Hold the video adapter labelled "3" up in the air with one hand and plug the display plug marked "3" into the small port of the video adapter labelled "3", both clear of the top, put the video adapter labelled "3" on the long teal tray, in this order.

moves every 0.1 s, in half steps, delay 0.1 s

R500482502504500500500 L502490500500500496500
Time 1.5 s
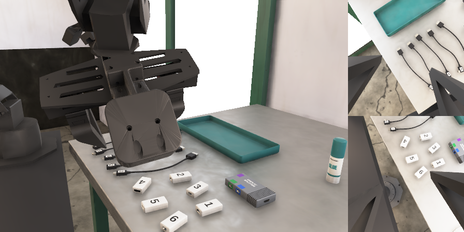C517 R488536330495586550597492524066 L465522442551586508474524407066

L507496489506506499500
L516504472512518501500
L527514445522532505500
R502482504 L537526426529544510500
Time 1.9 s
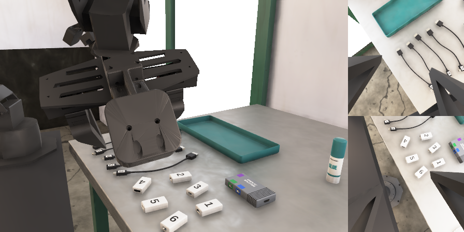C517 R488536330495587550597492524066 L466523439551586508469527409066

L547532409535552512500
L556536400539560513500
L561530397541564513500
L561526395541566513500
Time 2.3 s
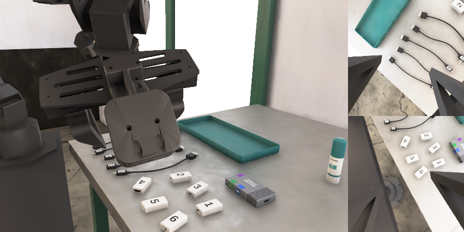C517 R488536330495587550597492524066 L472530425545589510441538428066

L561526395539566515500
L559528394536566516500
L557530396536566516500
L557530396534566516474
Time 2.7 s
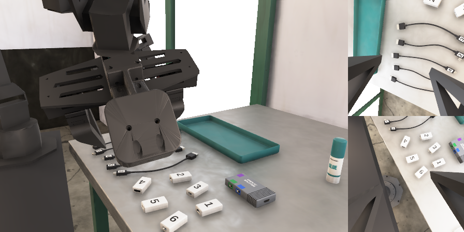C517 R488536330495587550597492524066 L482537408540591513416542465066

L557530394532566518500
L560530390532566518500
L559530392530566520500
L559528392530566520500
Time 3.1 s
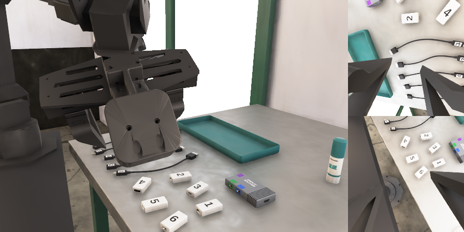C517 R488536330495587550597492524066 L490544391534592517406533508040

L557528398528564519500
L554530402524560519500
L549534409522556519500
L544538421518552516500
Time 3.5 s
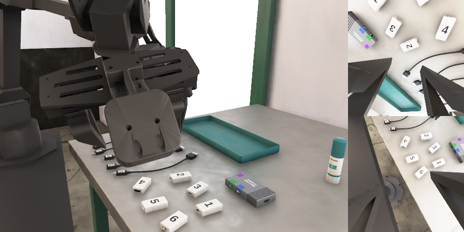C517 R488536330495587550597492524066 L499551375529594520413516547040

L537542440514544516500
L533544464512538514500
L526540483509526509500
L521534496504514502500
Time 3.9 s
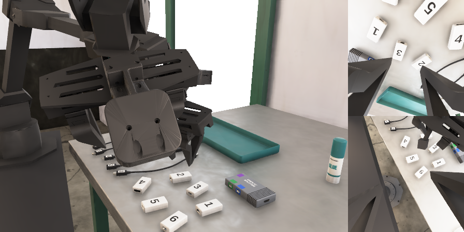C517 R488536330495587550597492524066 L504560366524594522426503567040

L516520502
L514506504
hold
hold
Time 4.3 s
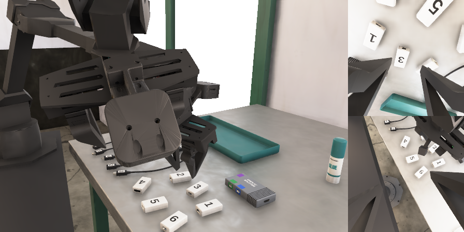C517 R488536330495587550597492524066 L506565366523595523430500572040

hold
L506496501
L510516501498500496500
L514536502499500494500
L517552506
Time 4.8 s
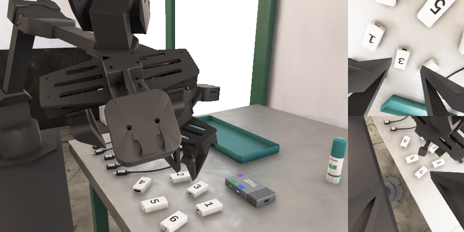C517 R488536330495587550597492524066 L506567366524594523431500572040

L517554510499500494500
L517544512
L515530512
L511514507
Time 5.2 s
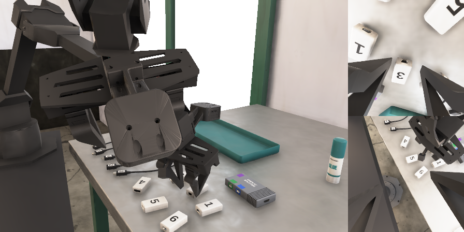C517 R488536330495587550597492524066 L508577367525594522431502572040

hold
hold
L508484503497500496460
L506468503497502494500
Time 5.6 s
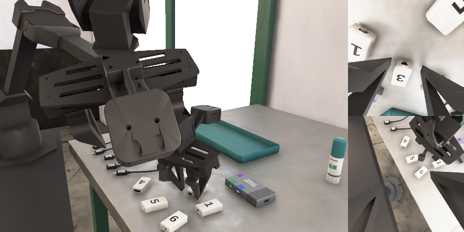C517 R488536330495587550597492524066 L508578367526594523431502572037

L508464499
hold
L508464499495500493500
L508462499
L506442497
L506418497495502493500
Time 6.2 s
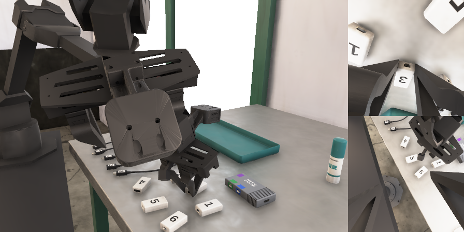C517 R488536330495587550597492524066 L508577368526594522431502573021

L506396497495510495500
L509384493492522497500
L503386492492538499500
R501484506506498501500 L495392493492550501500
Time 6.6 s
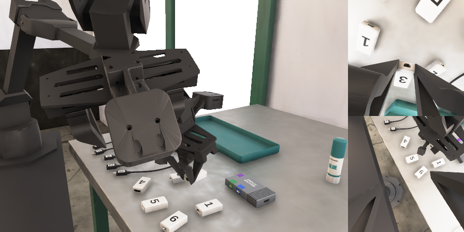C517 R488536330495587550597492524066 L507570368525594521436500577021

R508486517507486507500 L477396491490562503500
R520486533510474515474 L459402491490570503500
R536488551515460524500 L445412491490574503500
R549484564520452533500 L441422491490574501500
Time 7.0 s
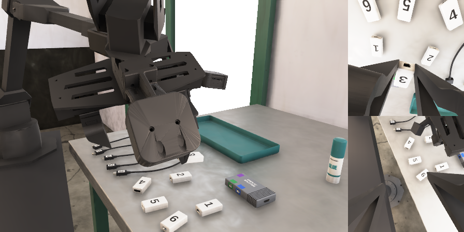C517 R489537332486585550594495535043 L503558366525597508471499596021

R551482577525446539500 L438430493490572497500
R550480583529444544500 L438436493489570495500
R545478582531444546500 L443440491489564493500
R537478577533446544500 L449444492489558493500
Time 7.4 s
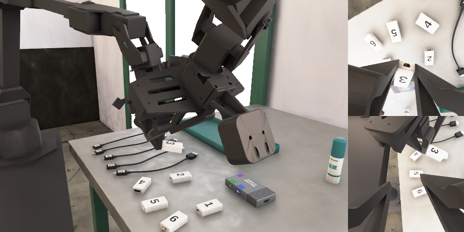C517 R497537343454574549577507563040 L493551365523597495515502599021

R527482574533452540500 L455448491491550491500
R518488567532458534500 L463452491491540491500
R501494555531464530500 L475460493493526491500
R487500541527468525500
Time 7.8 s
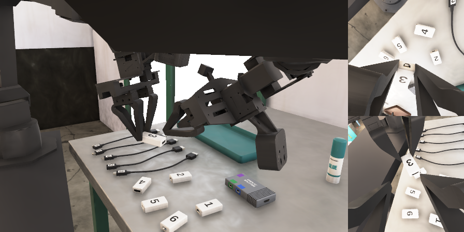C517 R501538355427553543556510582040 L486547364522597486542504591021

R477502527520478517500
R472500519 L497474496495502495500
R472492513 L498472496
R479486510508498501500
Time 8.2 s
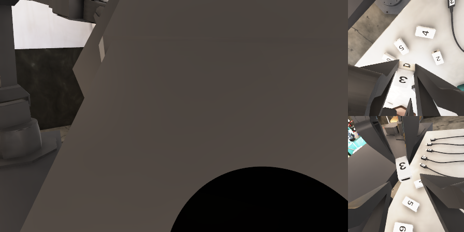C517 R499542359418543538546508589040 L485547364521597485545504589021

hold
hold
hold
R498490504505498511500
R494496503506496519500
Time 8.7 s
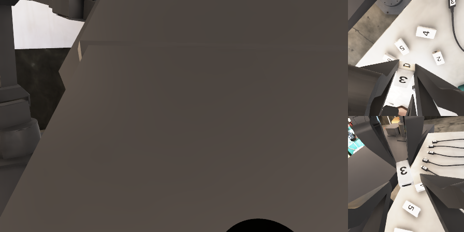C517 R497542360418542538545507589040 L484547364521597484545505589021

R483502506506496519500
R477500509507498513500
R473496511
R470498513
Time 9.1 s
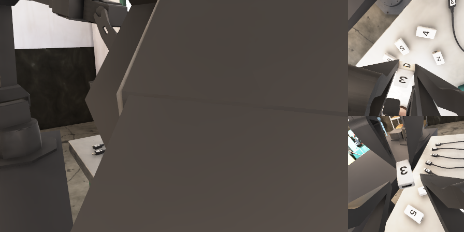C517 R495544360414535537543509590040 L484547364521597484545505589021

R475494509
hold
hold
hold
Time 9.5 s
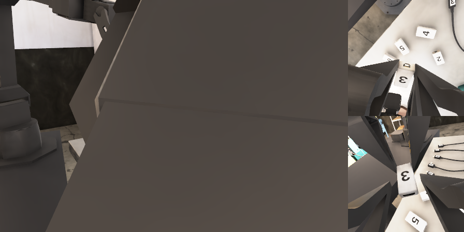C517 R491545361413534537542510590040 L484547364521596484545505589021

R500472500506500501460
R502460498508500499500
R502456496
hold
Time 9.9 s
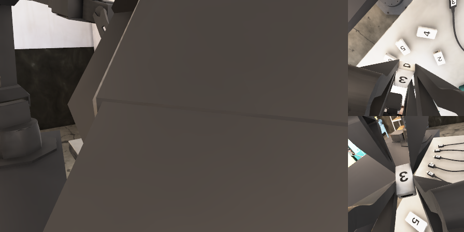C517 R491545362413534537542510590021 L484547363521596484545505589021

hold
L502474502497498494519
hold
hold
hold
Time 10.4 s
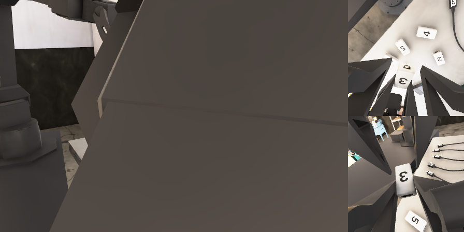C517 R492545361413534537542510590021 L484547364521597484545505589040

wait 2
R500456496 L500470502495498495492
R514452488 L487460510496490502500
R529446479508502497500 L469450524497480510500
R542436473505512495500 L456462551498466518500
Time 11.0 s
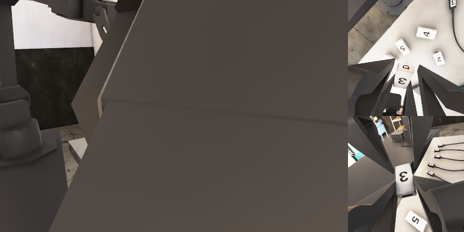C517 R492545361413534537542510590021 L484546364520597485544505590032

R545424475501524490500 L453486575499456524500
R531410490496538485500 L461524590502448531500
R510402503492548483500 L473552593506446533500
R490396517490556481500 L480566582508448531500
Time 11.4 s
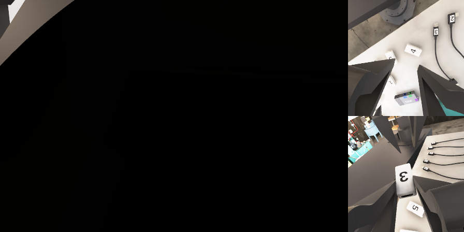C517 R499541358419538544552512585021 L477547373509599489522509597032

R475394523490562481500 L482574568511452527500
R467394524494562481500 L482574546511458526500
R469398522498560484500 L486568529510466521500
R476402519500556484500 L490556515507478513500
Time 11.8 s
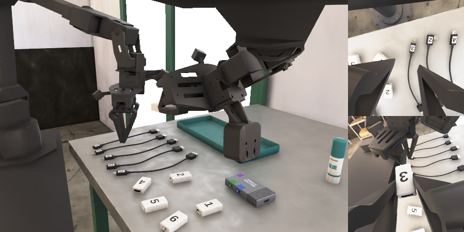C517 R497530361441550563578515561021 L473558386494600495492504600032

R482408516502552486500 L495548505
R487412510506544487500 L498530502
R487420507507536489500
R492432501
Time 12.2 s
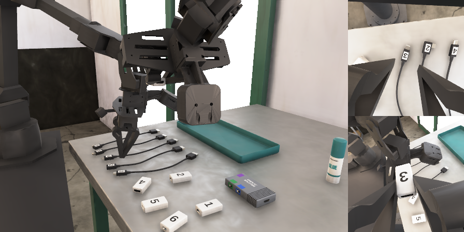C517 R494522365465557575593513534021 L472567387488599498482500598032

R496444498509512493500
hold
hold
L500514498498502500500
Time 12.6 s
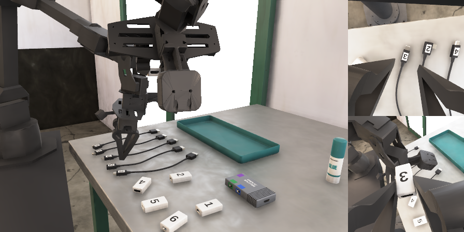C517 R493520366474558577596510524021 L472568388489599498482500598032

L497532496498506500500
L493548495498508502500
L493552495
L493546495
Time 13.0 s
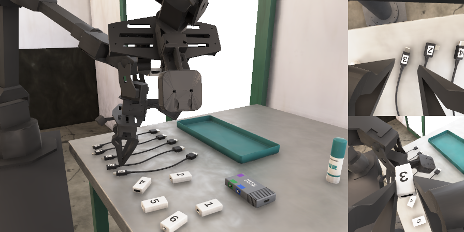C517 R493520366475558577597510524021 L471572388488599498485500599032

L496534498
L498520498
hold
hold
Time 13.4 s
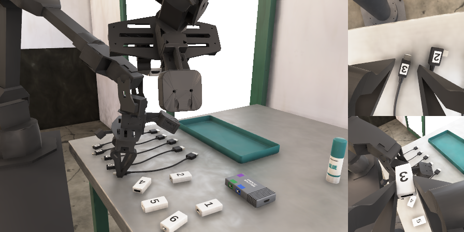C517 R493520366475558577597510524021 L470578387487599498486500599031

L504492498498500498469
L508482501498500496500
L508480501
L510480503
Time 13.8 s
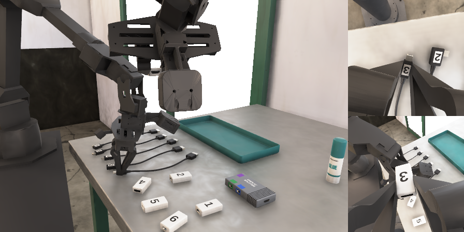C517 R493520366475558577597510524021 L470578387487599498486501599010

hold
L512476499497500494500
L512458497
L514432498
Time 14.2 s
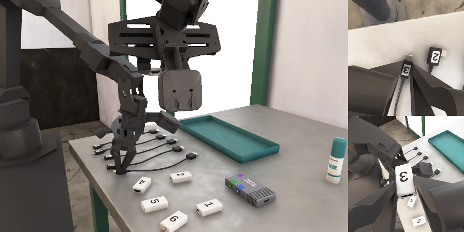C517 R493520366475558577597510524021 L470578388487599498486500599010

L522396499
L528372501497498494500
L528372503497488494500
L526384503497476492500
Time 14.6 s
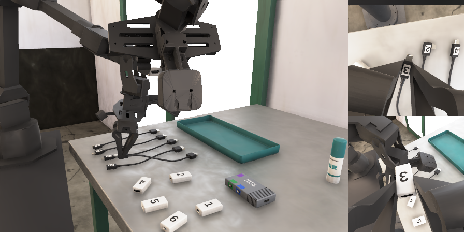C517 R493520366475558577597510524021 L472566388486599498486500599011

L522398501495460491500
L520406498495446491500
L518406498493434493500
R496452498 L518402498493426495500
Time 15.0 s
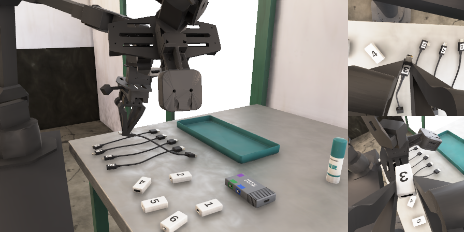C517 R493519366475558577597510524021 L474554388488599495463500593010

R493458509508500499500 L518398500491424495500
R487466523 L518396500490422497500
R483476540506500501500 L518396504490424497500
R482498550502498500500 L519398506490424499500
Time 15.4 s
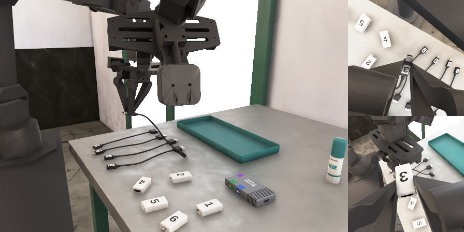C517 R493518368475557578597509524021 L477542388490599488426501567010

R484498546500498500500 L520402517490424499500
R489494537 L521410525490424501500
R493486523 L524422537490424503500
R496480514 L525434539490428503500
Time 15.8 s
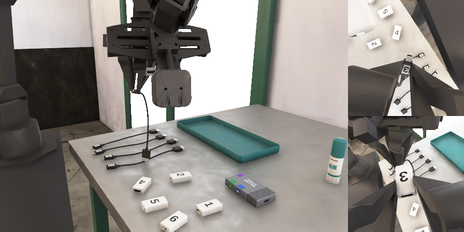C517 R491521375474559577596510524021 L480531391494598481404499528010

L526446519490434503500
L521454490490442503500
L518462468492452503500
L515472461492462503500
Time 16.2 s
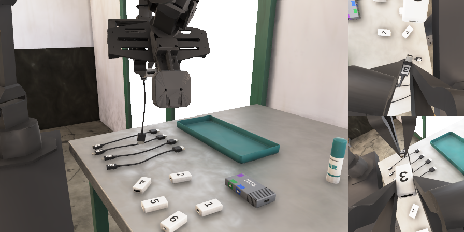C517 R491521375474559577596510524021 L484525394498597475401495489010

L510480469494476501500
hold
hold
L505486495
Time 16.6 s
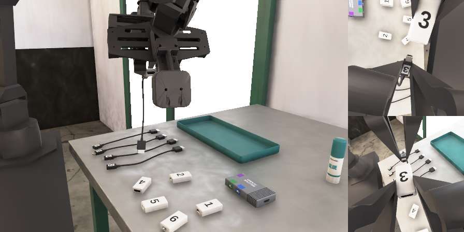C517 R491521375474559577596510524021 L485523390499596473403492475010

hold
hold
hold
hold
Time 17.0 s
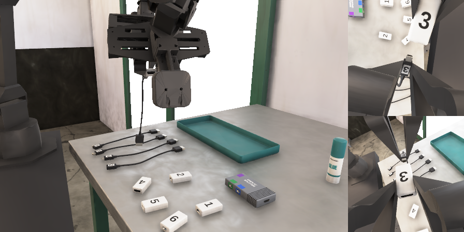C517 R491521375474559577596510524021 L485523390499596473403492475010

hold
hold
hold
hold
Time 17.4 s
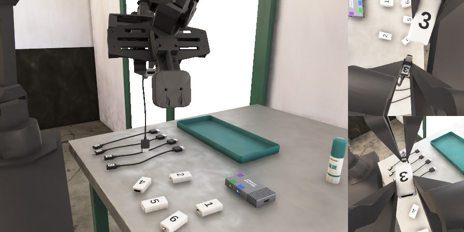C517 R491521375474559577596510524021 L485523390499596473403492475010

hold
hold
hold
hold
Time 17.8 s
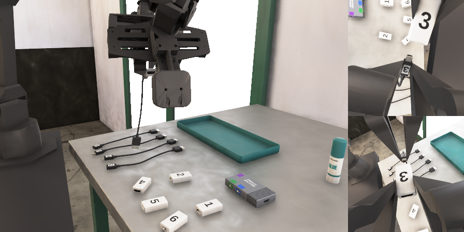C517 R491521375474559577596510524021 L485523390499596473403492475010

hold
hold
hold
hold
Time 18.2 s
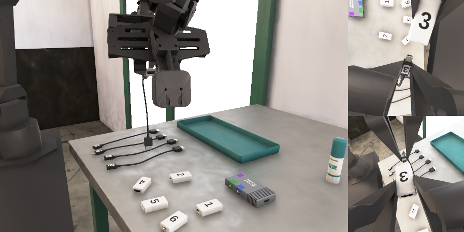C517 R491521375474559577596510524021 L485523390499596473403492475010

hold
hold
hold
hold
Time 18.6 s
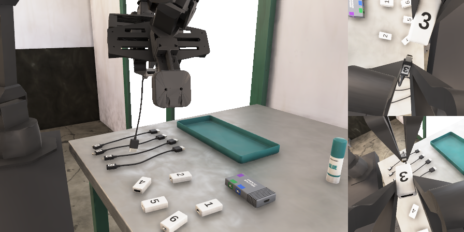C517 R491521375474559577596510524021 L485523390499596473403492475010

hold
hold
hold
hold
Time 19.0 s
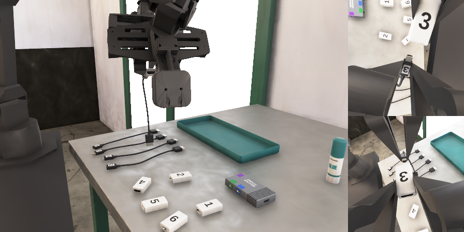C517 R491521375474559577596510524021 L485523390499596473403492475010

hold
hold
hold
hold
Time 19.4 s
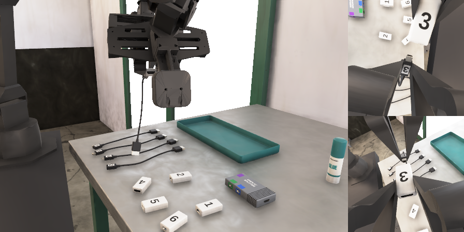C517 R491521376474559577596510524021 L485523390499596473403492475010

hold
hold
hold
hold
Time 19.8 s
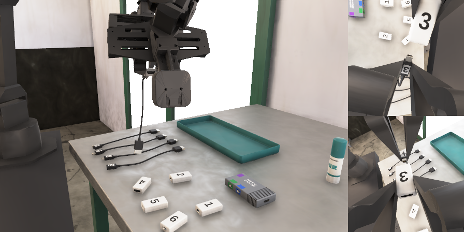C517 R491521376474559577596510524021 L485523390499596473403492475010

hold
hold
hold
hold
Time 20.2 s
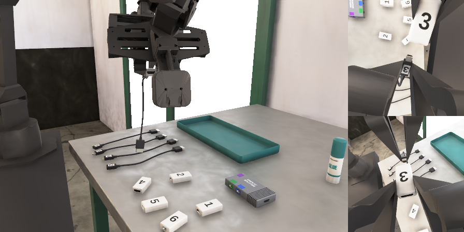C517 R491521376474559577596510524021 L485523390499596473403492475010

hold
hold
hold
hold
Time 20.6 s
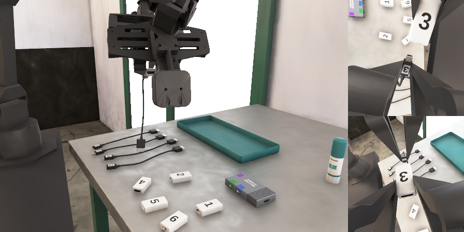C517 R491521376474559577596510524021 L485523390499596473403492475010

hold
hold
hold
hold
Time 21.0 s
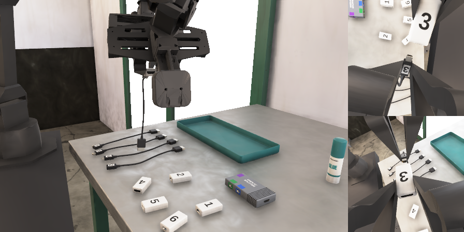C517 R491521376474559577596510524021 L485523390499596473403492475010

hold
hold
L503484494511500495500
L503482492523500497500
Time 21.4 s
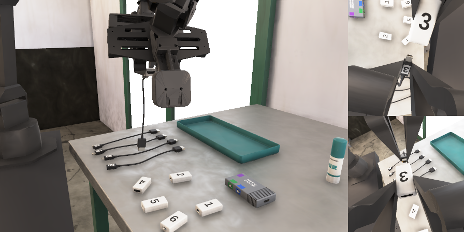C517 R491521376474559577596510524021 L485523390499596473403492475010

L501480488534502498500
L501478488538502499500
L501478490539502497500
L503478492535502496500
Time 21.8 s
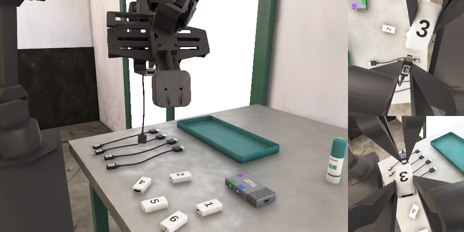C517 R490521376474559577596510524021 L485522389498600491403496474010

L502480496525502497500
hold
hold
hold
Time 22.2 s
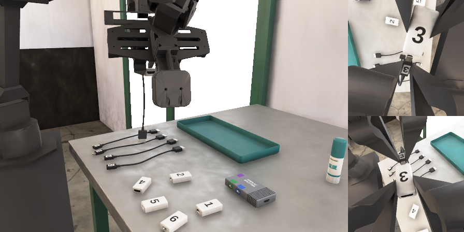C517 R490521376474559577596510524021 L485521388498600505403499475010

hold
R498468500504502500500 L503484494497500494500
R498462496504502502500 L501480490493502493500
R498458496 L501480488491502493500
L501480488
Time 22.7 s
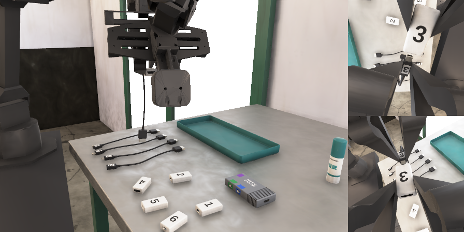C517 R491521375475559576597511523021 L485521388498600504403499475010

L501480490493500493500
L503480492493500493500
hold
hold
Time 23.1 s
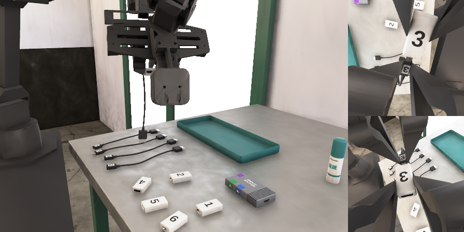C517 R490521375474560576596512524021 L486521386498600502403499476010

L500480496
hold
hold
hold
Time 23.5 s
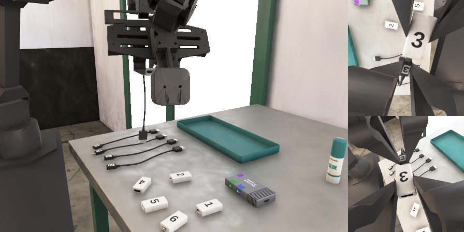C517 R490521375474560576596512524021 L486521386498600501403499476010

R500462498 L498480500499500494500
R498462496506500499500 L496482502498500496500
R499464494504502500500 L494482499498502496500
R499466494502502502500 L494482497497504496500
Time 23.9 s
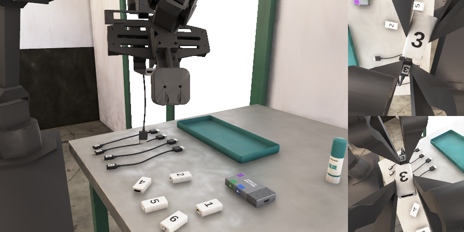C517 R490521375474560576596512523021 L486521386499600501403499476010

L495482495
L497482494495504495500
L499482494
L499482494493502493500
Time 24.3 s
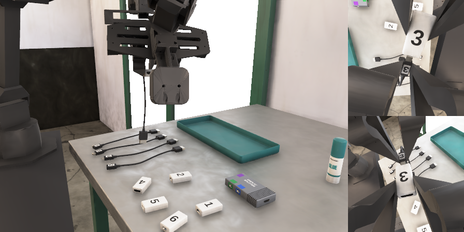C517 R490522374474562574596513522021 L486521386498600501403498477010

L499482494495500493500
hold
hold
R490462501 L494480485495504493500
R481462504 L491480475493506493500
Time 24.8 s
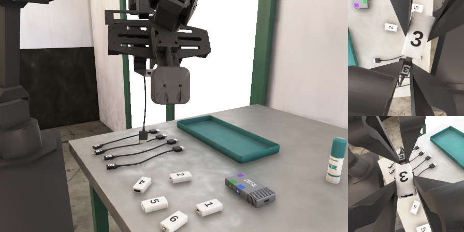C517 R491521374474562574597513522021 L486521385499600500403499477010

R477462505510498499500 L490480465493508493500
R471462507 L487482456493510495500
R469462506
L487484456
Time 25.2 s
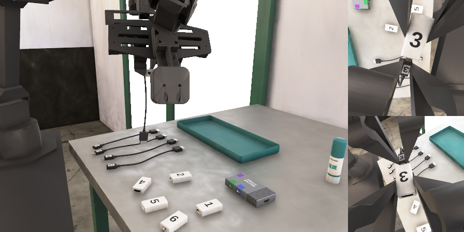C517 R491522374475562574597513521021 L486521385499600499403499477010

hold
hold
hold
hold
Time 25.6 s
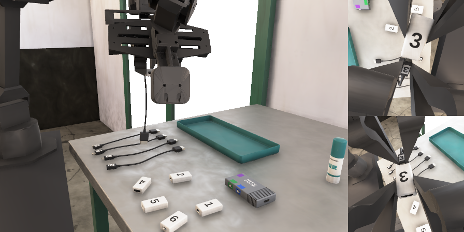C517 R491521374475562575597513521021 L486521385500600499403499477010

hold
R465464506 L485484454
R457464507510494501500 L481486437492514497500
R446464510512492501500 L478488417492518497500
R434464512 L472488398490522497500
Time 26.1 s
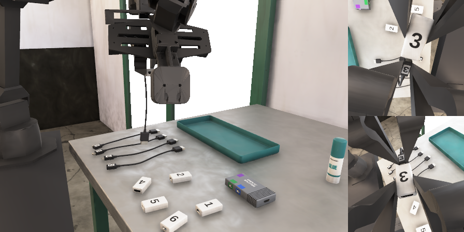C517 R491521374475562575597513521021 L486521385500600499403500477010

R424464515514490502500 L466490383488526497500
R418464514 L462490381
L460490384488526499500
R416466514512488503500
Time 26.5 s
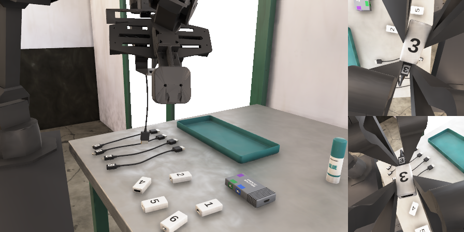C517 R492521375476561576597512521021 L487520384500600500403500477010

R416466512 L459492388
R428466509510490503500 L465492407490520499500
R443466507508492503500 L474492430492514501500
R457466503 L481494455496508502500
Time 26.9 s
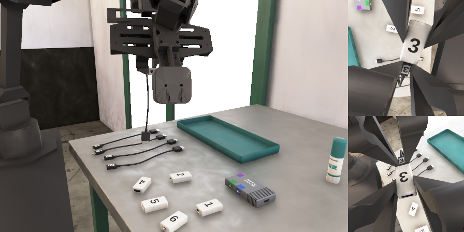C517 R492521375476561576597512521021 L488520384499600501403500477010

R470466500506494503500 L487496474498504504500
R474466501 L488494480498502502500
hold
hold
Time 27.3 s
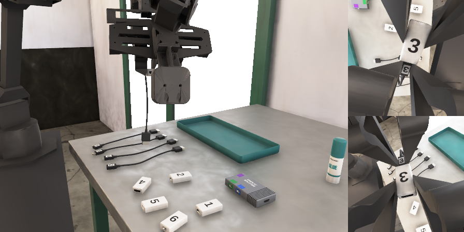C517 R491521374475562575597514521021 L487521384497600501403497477010

hold
R490464499508498499500 L498492500498500500500
R498464498506500499500 L502492514500496500500
R505466495 L503492525502494500500
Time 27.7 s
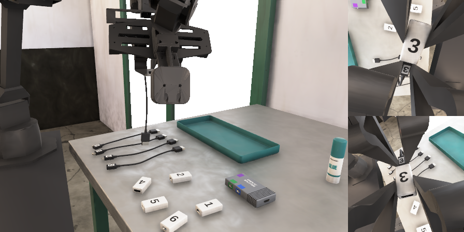C517 R491521374475562575597514521021 L487521384497600501403497477010

R511466495 L507492529502492500500
R504466497 L504492517502494500500
R498466498508498499500 L502492504500498498500
R498466500 L502492500
hold
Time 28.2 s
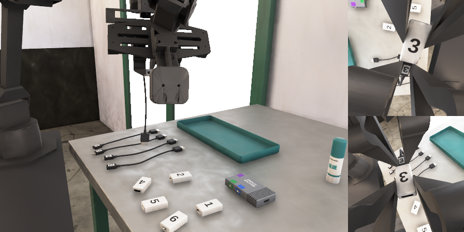C517 R491521374475562575597514521021 L486521384496600501403496476010

hold
R496466500508500499525
hold
hold
R496466498 L502490500
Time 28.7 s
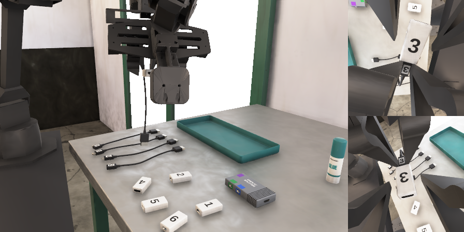C517 R491521375475561575597514522046 L486521384496600502403496476010

hold
hold
R499462488
R504452468
R511436443 L511490505498500496500
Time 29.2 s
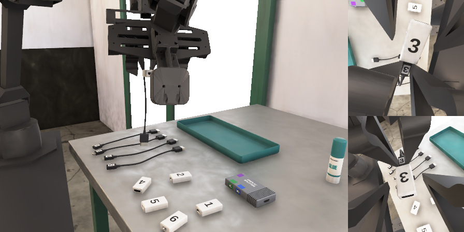C517 R491522374475561575597514522046 L486521384495600502403496476010

R522412418 L531490514498502496500
R529404407 L553488527497512496500
R532412405 L572488537497526496500
R524424414 L587486545495540489500
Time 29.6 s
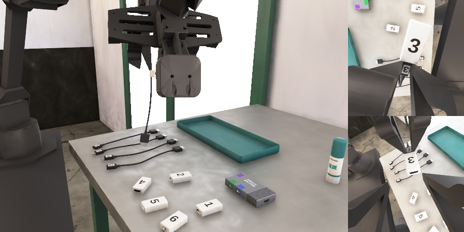C517 R494516363475561575597513522046 L491522386496600501402496481010

R517436429 L599484546493550477500
R508446447 L609482547492556467500
L617478550493558455500
R498462480 L621480553496560451500
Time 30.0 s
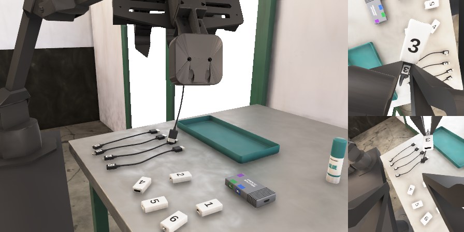C517 R497511354475561575597513522046 L504522392503600499400504507010

L620480555500560448500
L619482553504558446500
L617484550511556443500
L615488552517554444500
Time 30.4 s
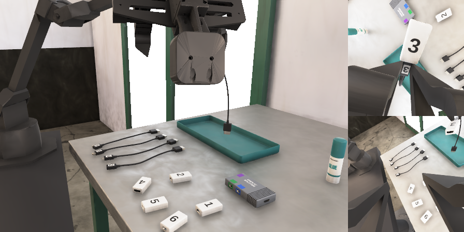C517 R497511353475561575597514522046 L526521402530595493416530545010

L610494556523554446500
L591516567529554459500
L563538580535556478500
L530560588536556498500
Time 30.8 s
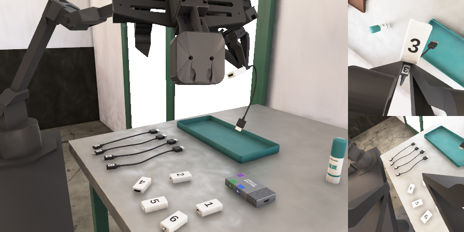C517 R497511353475561575597514522046 L542523411551585491447540575010

L502578587536556516500
L482586584533558528500
L470588579530560532500
L469584577524564531500
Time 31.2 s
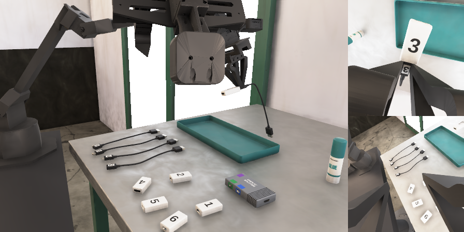C517 R497511353475561575597514522046 L543539425539592494474517595010

L471582577519564528500
L471582575515564526500
L471578573510562521500
L474570565507558513500
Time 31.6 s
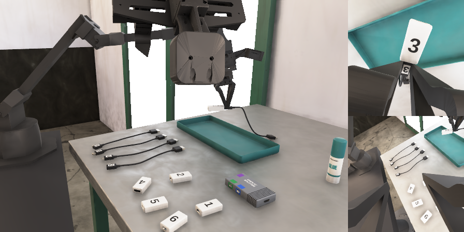C517 R497511353475561575597514522046 L537555437520598494511504599010

L477568556505552505500
L482564546504542497500
L490558533503534492500
L495540522503522490500
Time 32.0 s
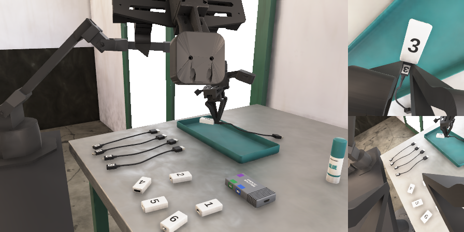C517 R497511353475561575597514522046 L533570446512599492540502592010

L501520512
L503502504501504492500
hold
hold
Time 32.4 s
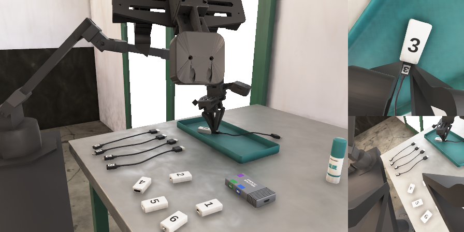C517 R497511353475561575597514522046 L532576448513599492547501588010

L506470501501500494514
L510454499503500494500
L510452499
L512448499
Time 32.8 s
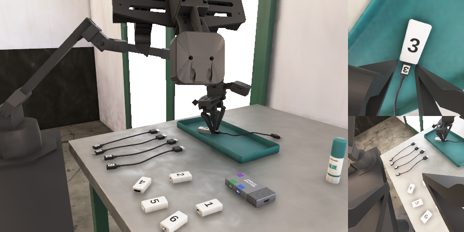C517 R497511353475561575597514522046 L532576448513599492546501589024

L510438499
L508416499
L502384500
L494356501
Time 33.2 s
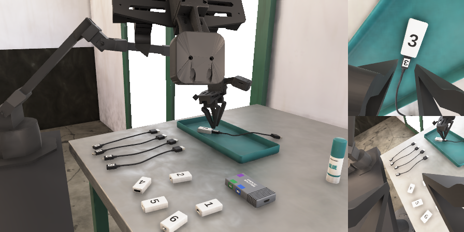C517 R497511353475561575597514522046 L532571448512599493547501588024

L476338499
L458336499
L447354502
L443378503
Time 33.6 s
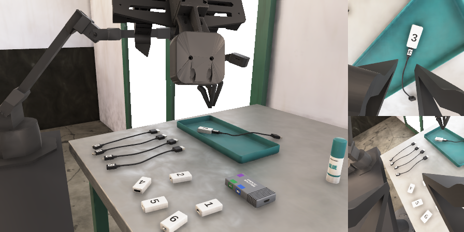C517 R497511353475561575597514522046 L529556448512599493547501588024

L451404502
L460420501
L474436499
hold
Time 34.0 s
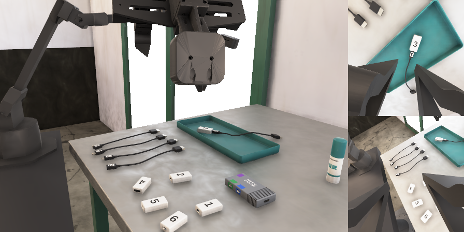C517 R497511353475561575597514522046 L520543448513599493547500588024

hold
hold
hold
hold
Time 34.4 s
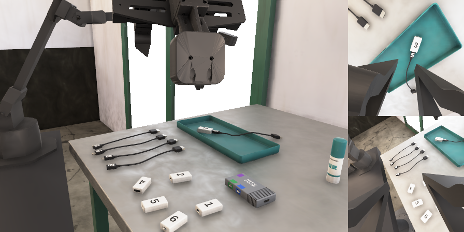C517 R497511353475561575597514522046 L520542447513599493547500588024

hold
hold
hold
hold
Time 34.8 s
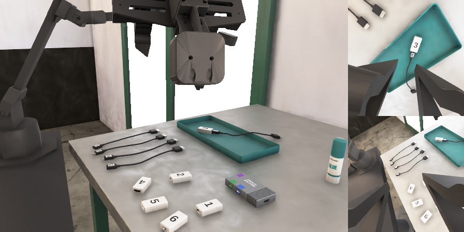C517 R497511353475561575597514522046 L520542447513599493547500588024

hold
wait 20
L496464502
done
